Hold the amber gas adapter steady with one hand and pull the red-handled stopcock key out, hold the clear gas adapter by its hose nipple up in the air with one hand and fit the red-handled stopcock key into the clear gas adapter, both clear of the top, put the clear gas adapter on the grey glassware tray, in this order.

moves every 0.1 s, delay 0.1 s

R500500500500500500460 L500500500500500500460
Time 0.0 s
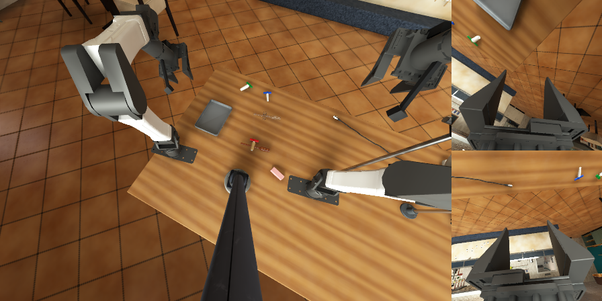C569 R604589331513588546404500528075 L456628381536586537407535508075 E516569

R491507502500495498460 L508502494501505500460
R477519505500487495460 L520504485504513501460
R463530505500479494472 L532507475506521502473
R455537503500474495500 L538508468507527502500
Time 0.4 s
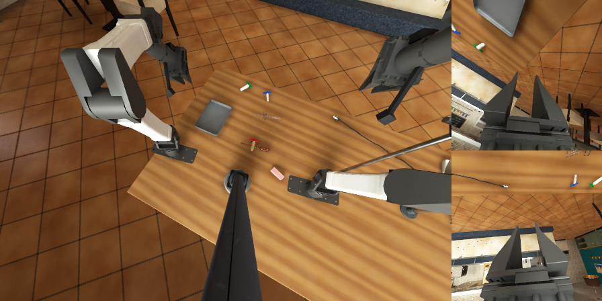C569 R599594332510588547401503516020 L460629377539585535408534520023 E516569

R451539500500472497500 L541510465508530501500
R449540496500470500500 L544512462509532501500
R450540493500468502500 L546514459510535501500
R453540490501468504500 L544516459511535501500
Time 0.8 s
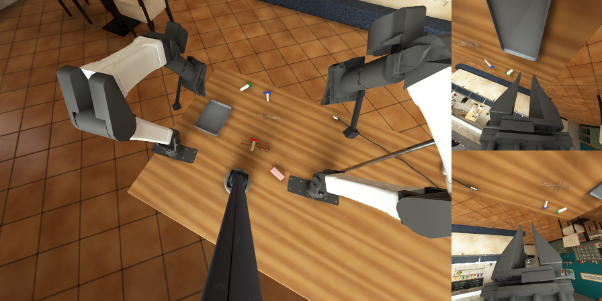C569 R579609332493588547403505476019 L478633363550583526424528559022 E516569

R456541489502468505500 L542517458511535500500
R457542488504468507500 L544515457511536499500
R457543488506468508500 L544513455512537499500
R458543488507468509500 L542513454512536498500
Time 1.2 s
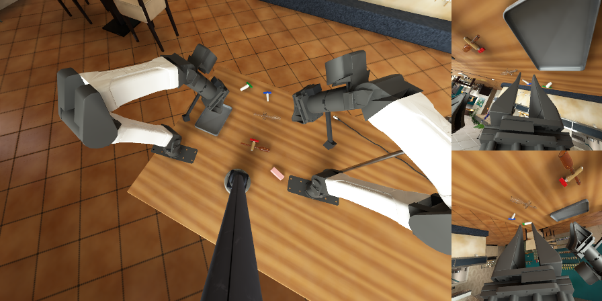C569 R560628328463584540426499433019 L498639344561579508468516593022 E516569

R459544488507468509500 L540516452512535498500
R462545486507469509500 L538518451512535498500
R467541486507472508500 L532518456511531498500
R473534487505476507500 L524518463509525498500
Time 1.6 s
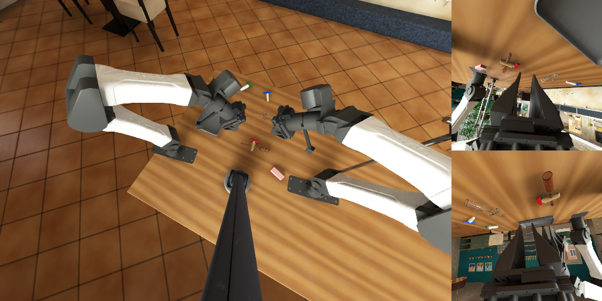C569 R546642324441575529456500410019 L512644327564576492509502600022 E516569

R482523491503484504500 L515515475506517498500
R491512494501492502500 L506510488
hold
L500503499501501501500
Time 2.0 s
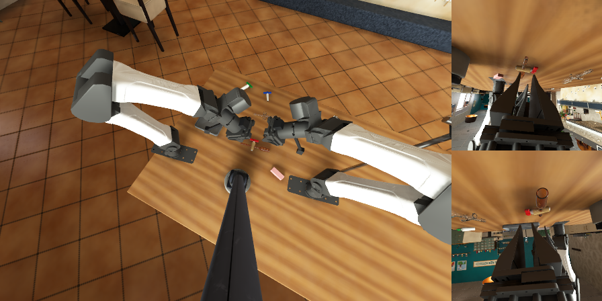C569 R540649322433571521472502404019 L518647319564575485528495596022 E516569

hold
hold
R496508498 L501507497500501500500
R491515498499498500500 L502516493498501500500
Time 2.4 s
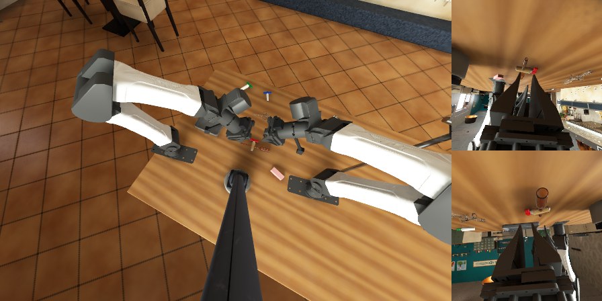C569 R540649322433571521472502404019 L518648319564576485529496596022 E516569

R489521499498498500500 L502522492497501500500
R491523501499498500500 L501523493
R494521502 L501519496
R497517502500500499500 L501515498
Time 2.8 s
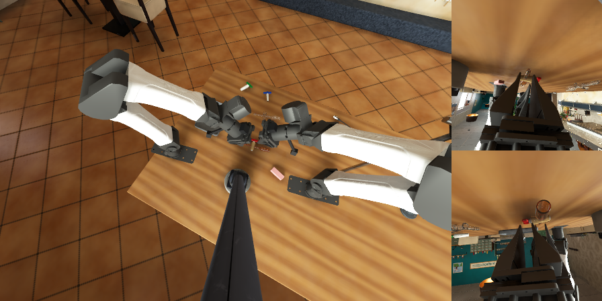C569 R536656322432571519475501403019 L519655317564575482529497596022 E516569

R499511501 L500510500
R500507500 L499508499
R501506497
hold
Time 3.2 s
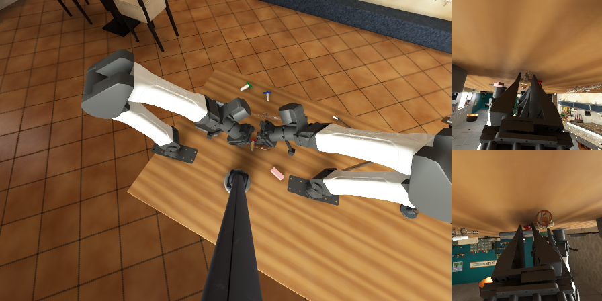C569 R535659323432570520475502403019 L519656317564575482529497596022 E516569

R502506496498500499481 L499508499500500501477
hold
L500508502501499500500
hold
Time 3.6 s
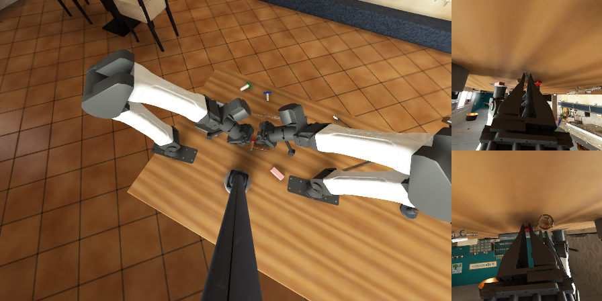C569 R536659323432571518475501403009 L519656316564575482529499596008 E516569

hold
R501502502 L498506500
R502499507501500500500 L495505498502501502500
R502498511 L494504497
R503497515 L493503495
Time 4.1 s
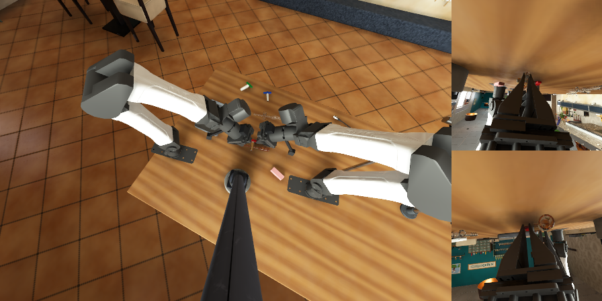C569 R536659323431571517476501403009 L519656316564575482528498596008 E516569

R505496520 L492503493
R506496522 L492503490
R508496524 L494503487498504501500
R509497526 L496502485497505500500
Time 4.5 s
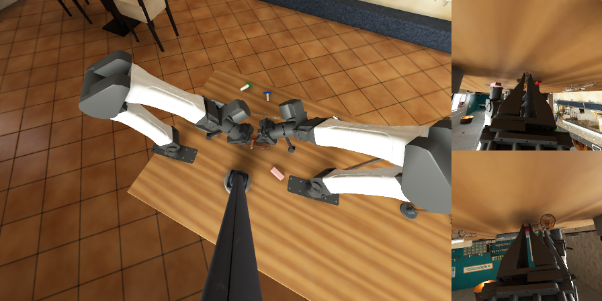C569 R536659325430570513479498402009 L519656317565575487525495597007 E516569

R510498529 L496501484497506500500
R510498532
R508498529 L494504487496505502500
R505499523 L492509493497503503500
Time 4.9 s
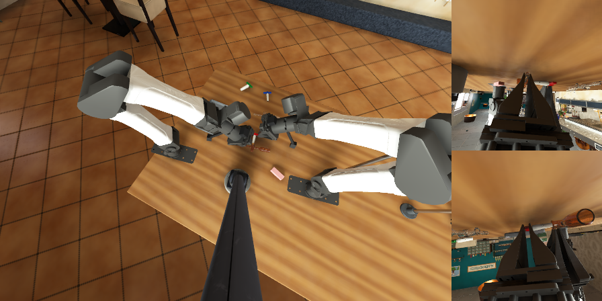C569 R538658332431570517476500403010 L519656315566574485527495596007 E516569

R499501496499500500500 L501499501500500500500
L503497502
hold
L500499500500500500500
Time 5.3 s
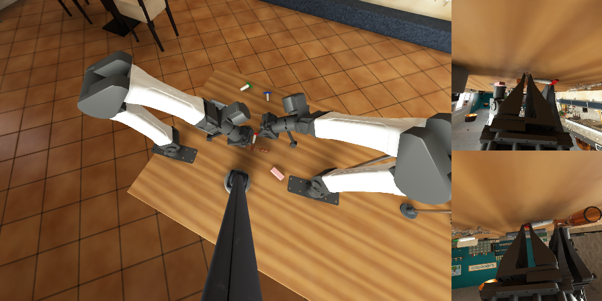C569 R538658331431570516476499403010 L519656315566574485527495596007 E516569

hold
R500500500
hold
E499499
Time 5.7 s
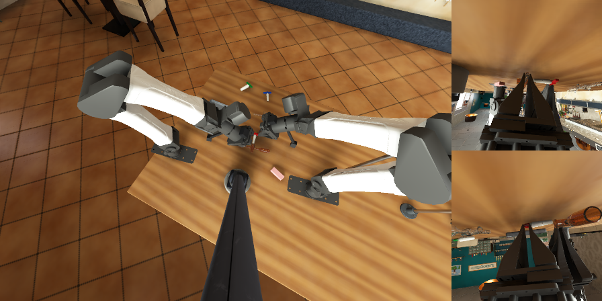C569 R538658331431570516476499403009 L519656315566574485527495596007 E516569

E485492
E457477
E422459
E394443
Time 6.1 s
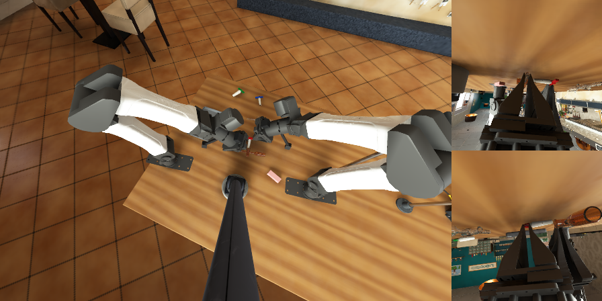C567 R534655330430570512482499402009 L516652313566574489522495598007 E508564

E378435
E378435
E395444
E427461
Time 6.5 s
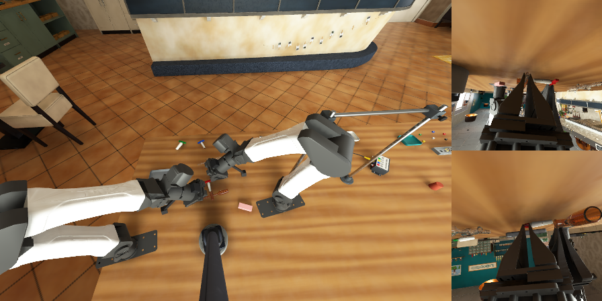C552 R483657332432570478530499405009 L475655309564574521474495596007 E481550

hold
hold
hold
hold
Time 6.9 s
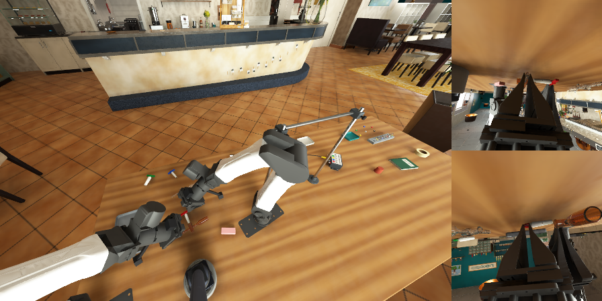C544 R461663324440570462552499415009 L458661300557574536451495587007 E470544

hold
hold
hold
R500500500500500500510
R500500500500500500508
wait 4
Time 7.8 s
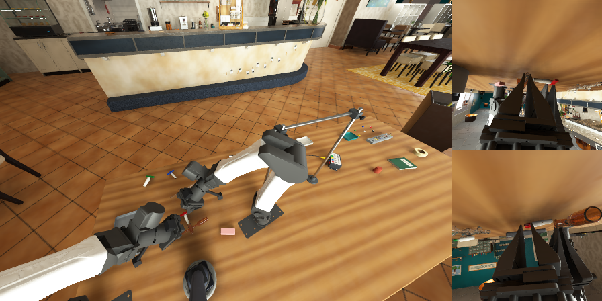C544 R460663324440570462553499415017 L458661299556574537450495587007 E470544

R499500499500502500500 L501500500
R497500499501507500500 L501502499
R496501499501510499500
R498502499501509499500 L500503500
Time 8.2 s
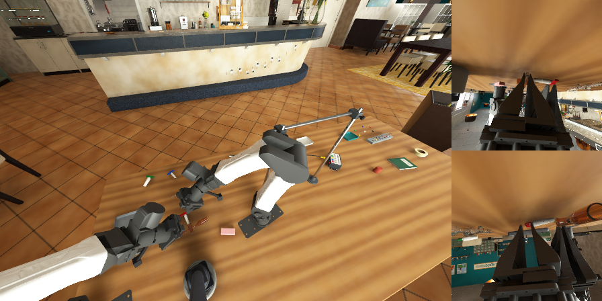C544 R459663324438571466548499412017 L458661299556574537450495587007 E470544

R499501500501507499500
hold
hold
hold
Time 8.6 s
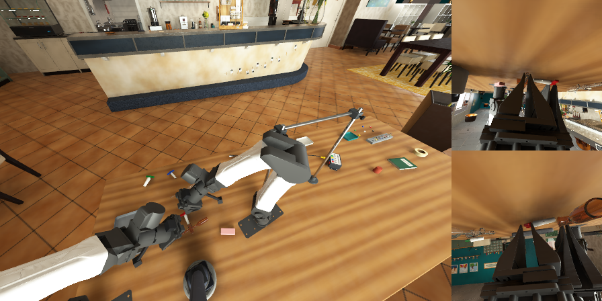C544 R459663324437572470541499409017 L458661299556574537450495587007 E470544

R501502500500500500500
R502505499500500499483 L500503500500500500513
hold
hold
hold
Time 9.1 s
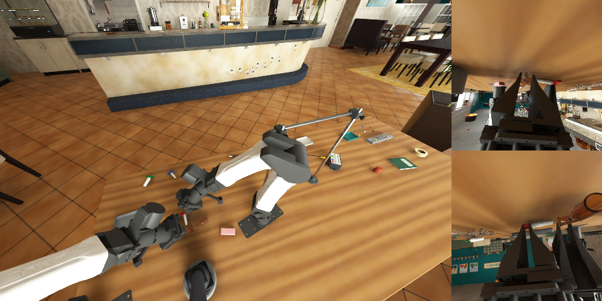C544 R459664324437572470541499409009 L458661300557574537450495587020 E470544

R501502500 L500500499
R499489500500500500500 L501486499
R498473500502501502500 L501472501500500500500
R503458497507502511500 L497468511501499498500
R510450496512503519500 L489477522501499498504
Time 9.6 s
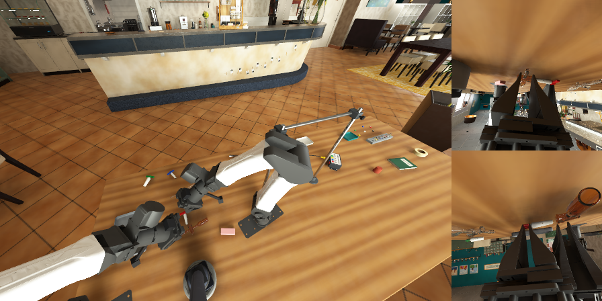C544 R459661323438572471541498409009 L458657299556575536450495587020 E470544

R511442503514504522500 L478489531500499498500
R506440515513506520500 L472496536500499498500
R499445522511507514500 L471500535499499498500
R492447524510506511500 L473502533
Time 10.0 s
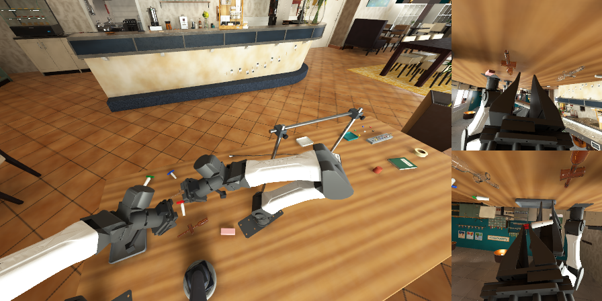C544 R461635326416552487531527409009 L449652312557573538448496585024 E470544

R485442523511506513500 L477501536498499501500
R483435519512507516500 L481500539498498502500
R483432515511508519500 L486500541498498504500
R482431513509507521500 L489503540497498506500
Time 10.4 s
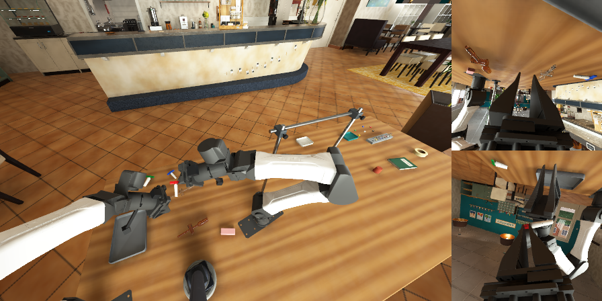C544 R457617333409541499519541411009 L441652324556574538447497585024 E470544

R482441514507504518500 L492506535497498506500
R483455516505501512500 L494509527497498505500
R488474512503500506500 L496508515
hold
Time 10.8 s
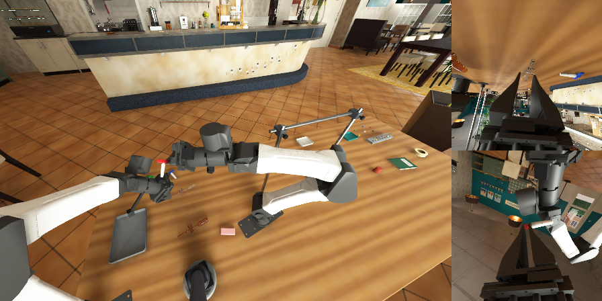C544 R450596338402521508504551414009 L439653338550578537445496583024 E470544

R498492502
hold
L498502503499500501500
L501508508499500500500
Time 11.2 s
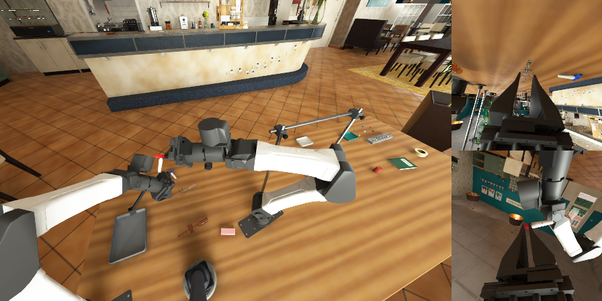C544 R449594340402519508503551414009 L439654339549579537445496583024 E470544

L504516512499499498500
L504523506497499499500
L502524498497500500500
L500516496
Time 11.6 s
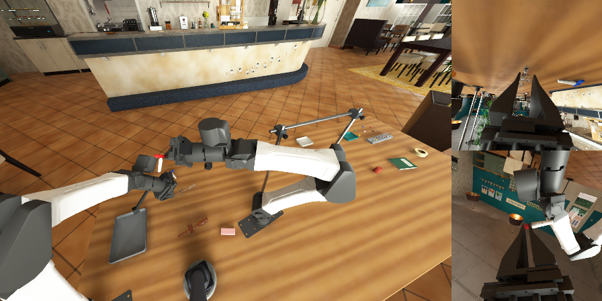C544 R449594340402519508503551414009 L440661341550580534444499583024 E470544

L500509497
L500508497498500500500
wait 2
L500508497498500500476
hold
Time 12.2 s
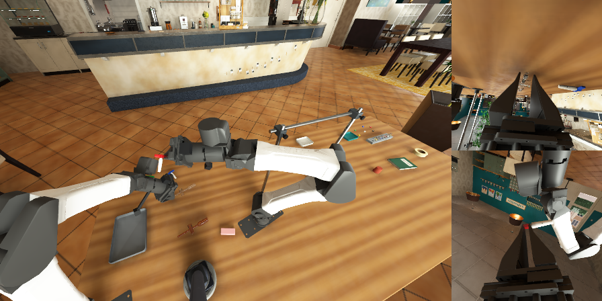C544 R449594340402519508503551414009 L440662341550580534444499583024 E470544

L500508499499500501500
L499508500
L498504500
L498487501501500501500
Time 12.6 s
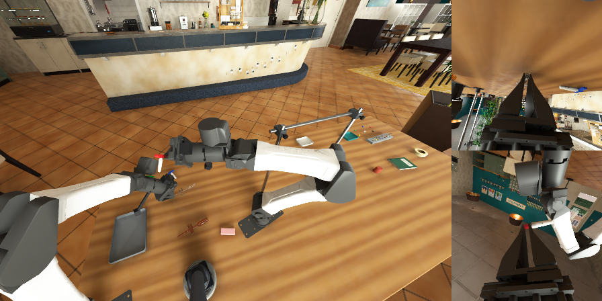C544 R449594340402519508503551414009 L441662340551579534445500583007 E470544

R500497501 L497467500503501501500
R506508503500503498500 L497454490506508499500
R514522505498506494500 L497451479510516497500
R520533506496507491500 L499451473514522496500
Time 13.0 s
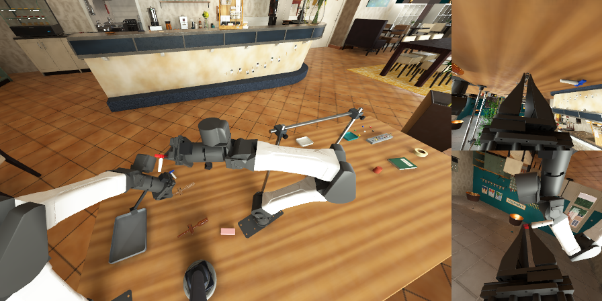C544 R450595340402520509502551414009 L439654338552579532448499585007 E470544

R519536504495506491500 L502455471517524496500
R512537502495505491500 L509459469517526497500
R505537499495504491500 L514461469517526499500
R502533503494503493500 L515459474518524500500
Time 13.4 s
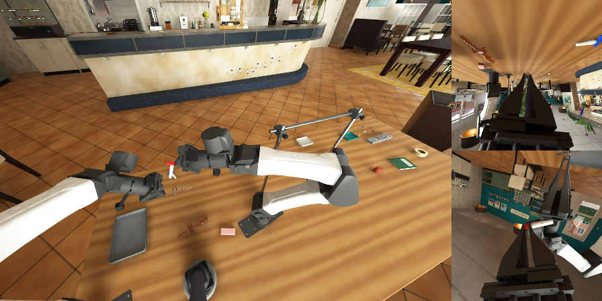C544 R456609342407532516501546411009 L441634326566569529481479596007 E470544

R501527506493502496500 L515459479518521500500
R501516501 L511470487512513500500
R501507495499501500500
R501502495 L504491499503502499500
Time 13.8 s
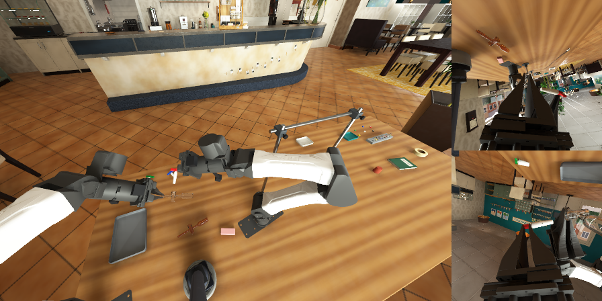C544 R456617342409538515502541409009 L445623320571565526502462592007 E470544

R500501496500500501500
hold
hold
R501496498501499501500
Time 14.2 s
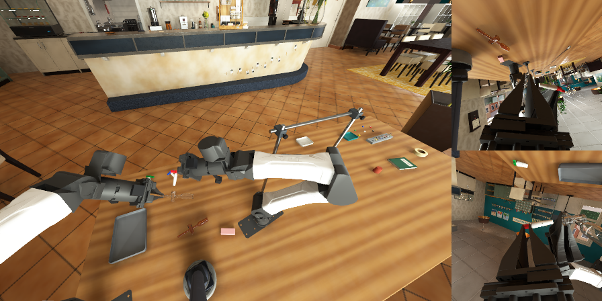C544 R456617341409538516501541409009 L445623320571565525503461592007 E470544

R501494497501497500500
R501498495
R499501493501499500500
R499501494
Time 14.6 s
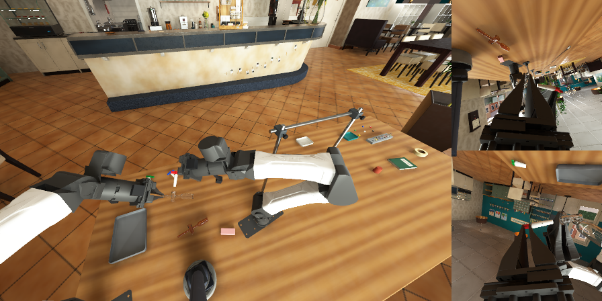C544 R457617340409539514504541409009 L445623320571565525503461592007 E470544

R500502494
hold
hold
hold
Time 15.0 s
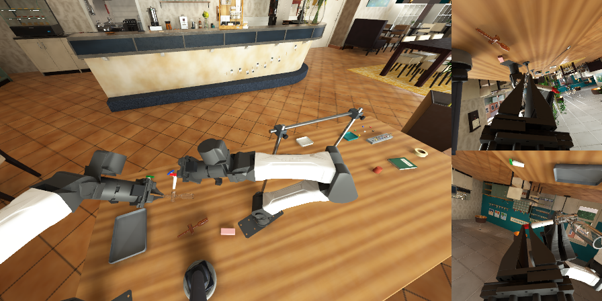C544 R456618338409539514504542409009 L445623320571565525503461592007 E470544

R500501497
R500502495
R500503495
R500502496
R500502495501500501500
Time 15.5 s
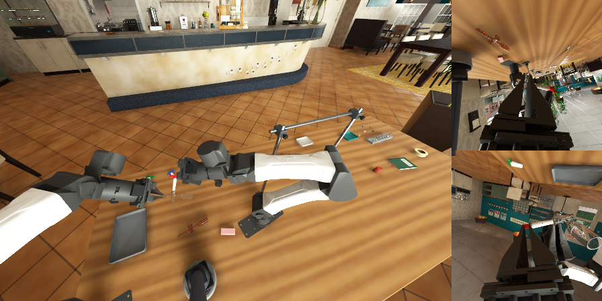C544 R456619337409539514504542409009 L445623320571565525503461592007 E470544

R500502493
R500504491
R500504489501501501500
R500506488
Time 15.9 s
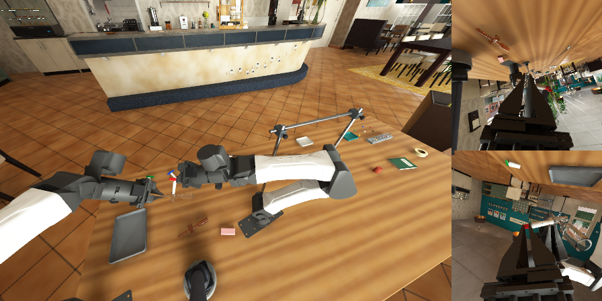C544 R456620334409539514505543410009 L445623320571565525503461592007 E470544

R500505488
R500503493
hold
R500500499
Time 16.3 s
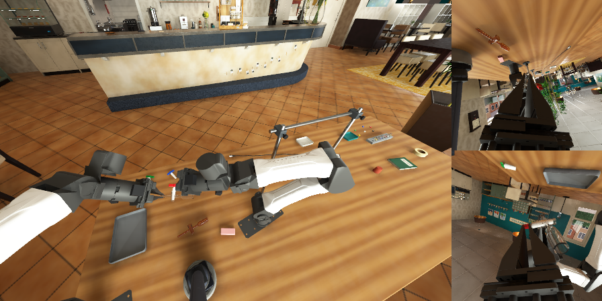C544 R456622330409539515504543410009 L445623319571565525503461592007 E470544

hold
R500501498 L502493502
R501506493499497499500 L502490508505500499500
R502511488497495496500 L502486515508499499500
R503516483496493494500 L501481522512499499500
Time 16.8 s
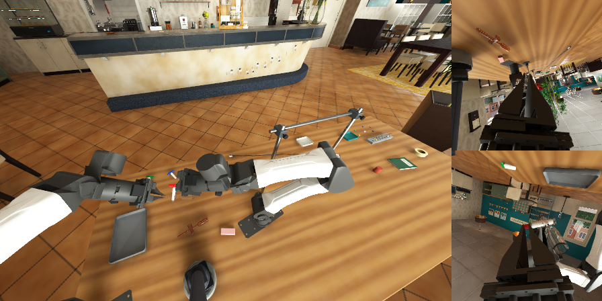C544 R456622330409539514504543410009 L445623320571565526502461592007 E470544

R505520478495492491500 L501476527516499499500
R506521474494492489500 L501473531518498500500
R506522471494492486500 L501470533519497501500
R506520471493492484500 L500468534520496501500
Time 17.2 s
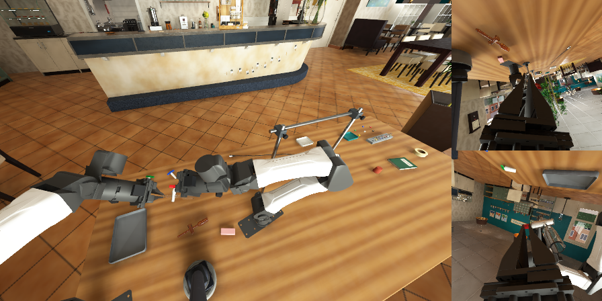C544 R457623329410542516504543410009 L445623320570566527502461592007 E470544

R506517472493492483500 L500466534520496502500
R505515473493493483500 L501464534520496502500
R505514473493493484500 L501463533521496502500
R504515472492493484500 L501465532520496502500
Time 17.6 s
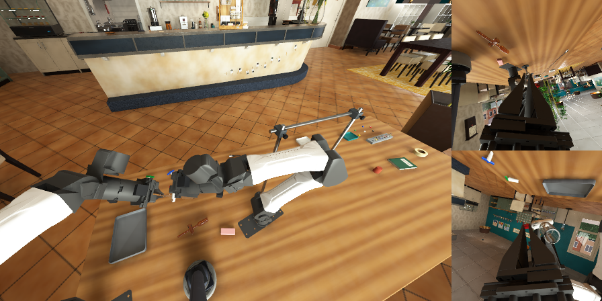C544 R458622329418553522504543410009 L445622320566569529501461592007 E470544

R504514472492493485500 L501465533520496501500
R503514472492492487500
R503515472 L502465533
hold
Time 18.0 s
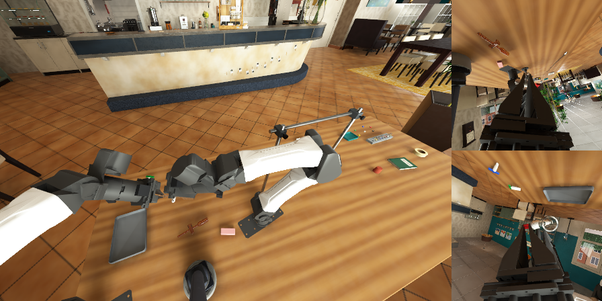C544 R458622328425561526503543410009 L445622320563572530501461592007 E470544

L502465534
R502514474 L502466533520498498500
R501510479493491496500 L502472526515498499500
R499505485495494498500 L502479518510499499500
R499501492498496499500 L502487509506500499500
R499499498500498500500 L502495501501501500500
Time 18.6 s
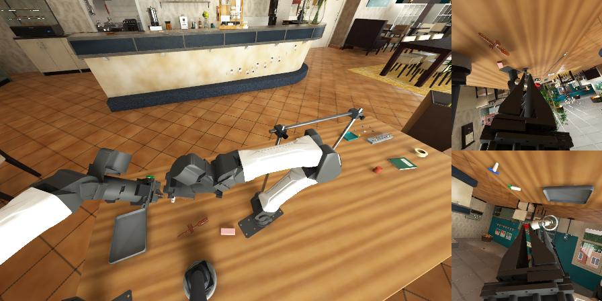C544 R458622328424560526503543410009 L445622319562573529502461592007 E470544

R498496503502500501500 L501500494498501500500
R498495505503501501500 L501503490495501500500
R498494505503501501500 L501504489
R499495504
R499497501501499500500 L501501494498500500500
R500499499500498499500 L501498499500500499500
R500500498 L501498500501500499500
hold
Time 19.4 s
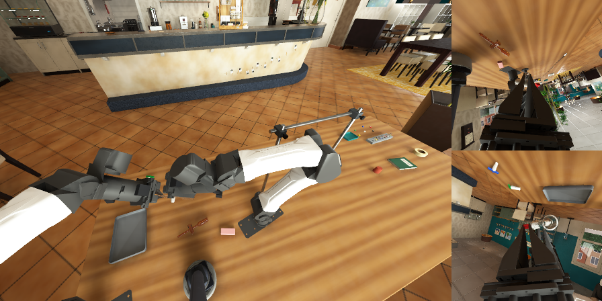C544 R458622329424560526503543410009 L445622319562573529502462592007 E470544

R500499499
hold
R500499499500499500510
R500499499500499500508
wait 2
R501498498
R508492496
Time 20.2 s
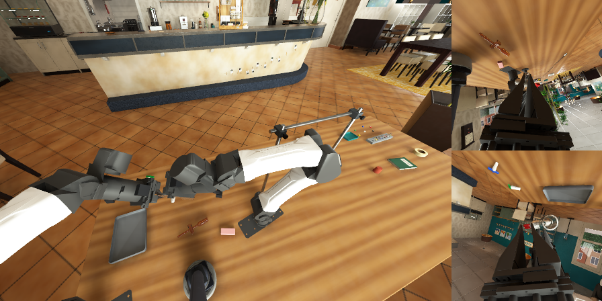C544 R458621329424560527502543410017 L445622319562573529502462592007 E470544

R515486494500500500500 L500499499500498499500
R518482494499502501500 L495505494497488500500
R517483496499503501500 L489512488493476500500
R514488499499503500500 L485515486492469499500
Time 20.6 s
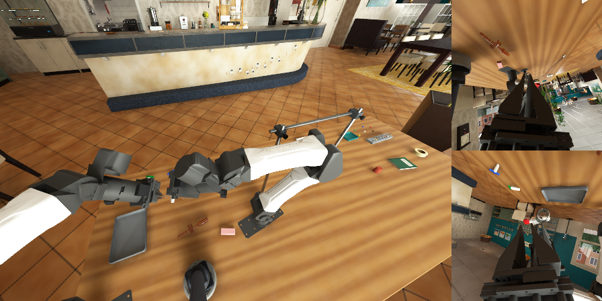C544 R462619327425561526503543410017 L444623318560574531496464593007 E470544

R511493501499503499500 L484515487493467498500
R510495501498503499500 L484514488494467497500
R510494500498502499500 L484514487494467496500
R510494501499502499500 L484514486495468495500
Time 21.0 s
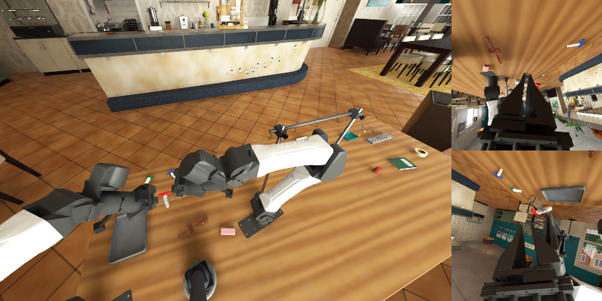C544 R467617327427563528501541409017 L438629312544578545456476586007 E470544

R510495501499502499500 L484514486496467495500
R511496501499502499500 L485514486497467495500
R510495500498502499500 L485514486497467495500
R509495500498503499500 L484516484497467495500
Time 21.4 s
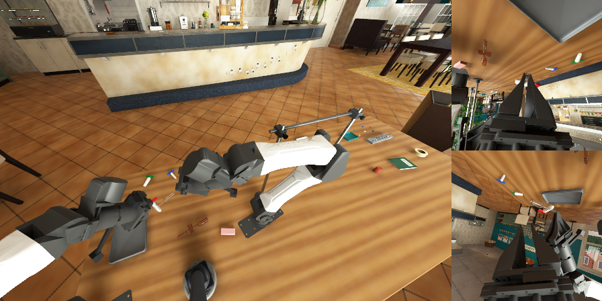C544 R471616328430565528500540408017 L430636305524580555417486555007 E470544

R509496500 L483517482497467496500
R510496501499503499500 L483518481498467496500
R511496501499503499500 L483519482498467496500
R511496501498503499500 L483520481499466496500
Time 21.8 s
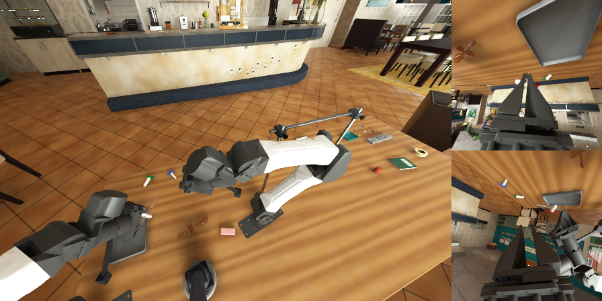C544 R474616328432567529498538408017 L424642299505581558402493518007 E470544

R511497501498503499500 L484520481500466496500
R510496501498503499500 L484523480501466497500
R509496500 L484525483501469497500
R506496500499501500500 L489526489500480498500
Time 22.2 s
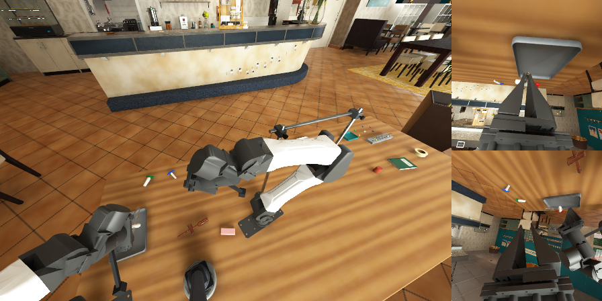C544 R478616328435569530496536407017 L418650292483582554404499472007 E470544

L494524497500491499500
L498520502
L498516502
R501497500 L498510500501499501500
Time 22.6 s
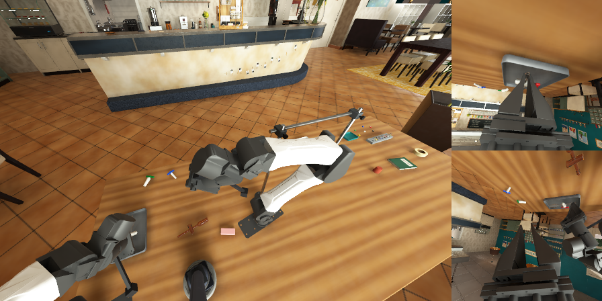C544 R480615328435570530496536407017 L416659290476583551410501456007 E470544

hold
L498502500
hold
L499502499500500500512
hold
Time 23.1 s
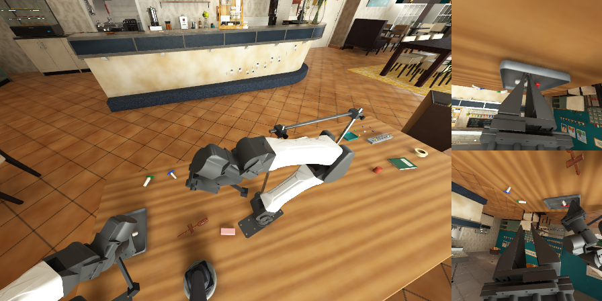C544 R480615328435570530495536407017 L416661290476582551410501456007 E470544

hold
hold
L500499500
L501486500501500500500
L502470500
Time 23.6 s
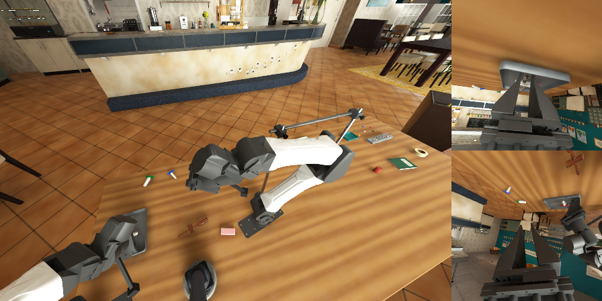C544 R480615328435570530495536407017 L416661290476582551410501456019 E470544

L503456499
L503452495
L502457491
L501466492501499500500
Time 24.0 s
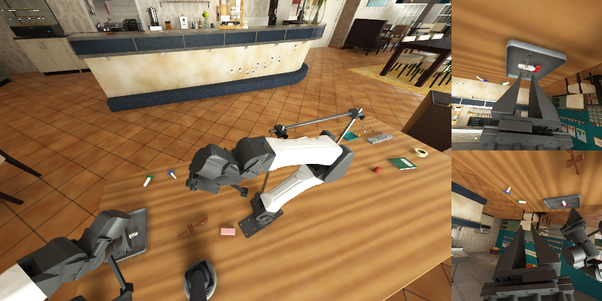C544 R480615328435570530495536407017 L417648289476582552410501456019 E470544

L500479495
hold
hold
hold
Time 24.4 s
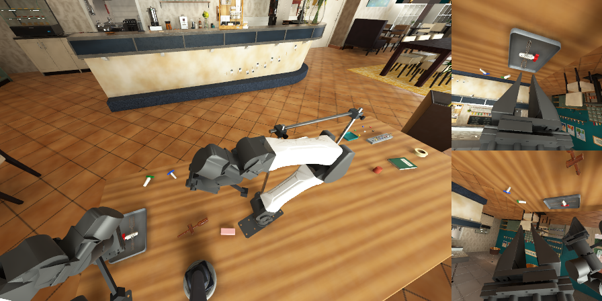C544 R480615328435570530495536407017 L417639286476582551410501456019 E470544

hold
hold
hold
hold
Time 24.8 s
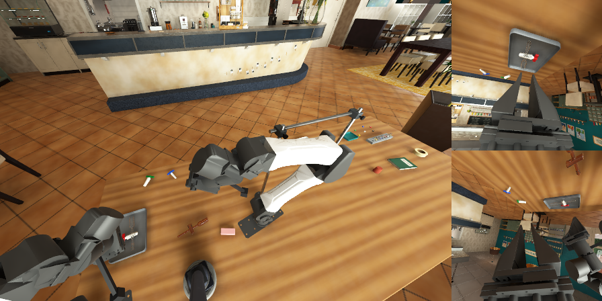C544 R480615328435570530495536407017 L417639286476582551410501456019 E470544

hold
hold
hold
hold
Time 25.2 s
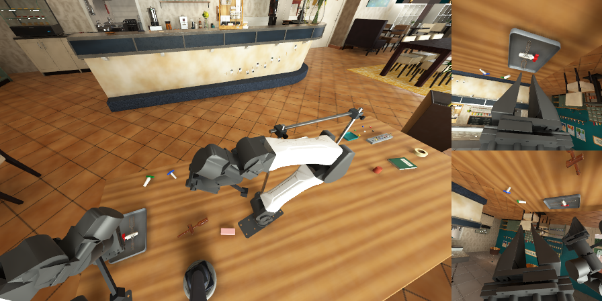C544 R480615328435570530495536407017 L417639286476582551410501456019 E470544

done
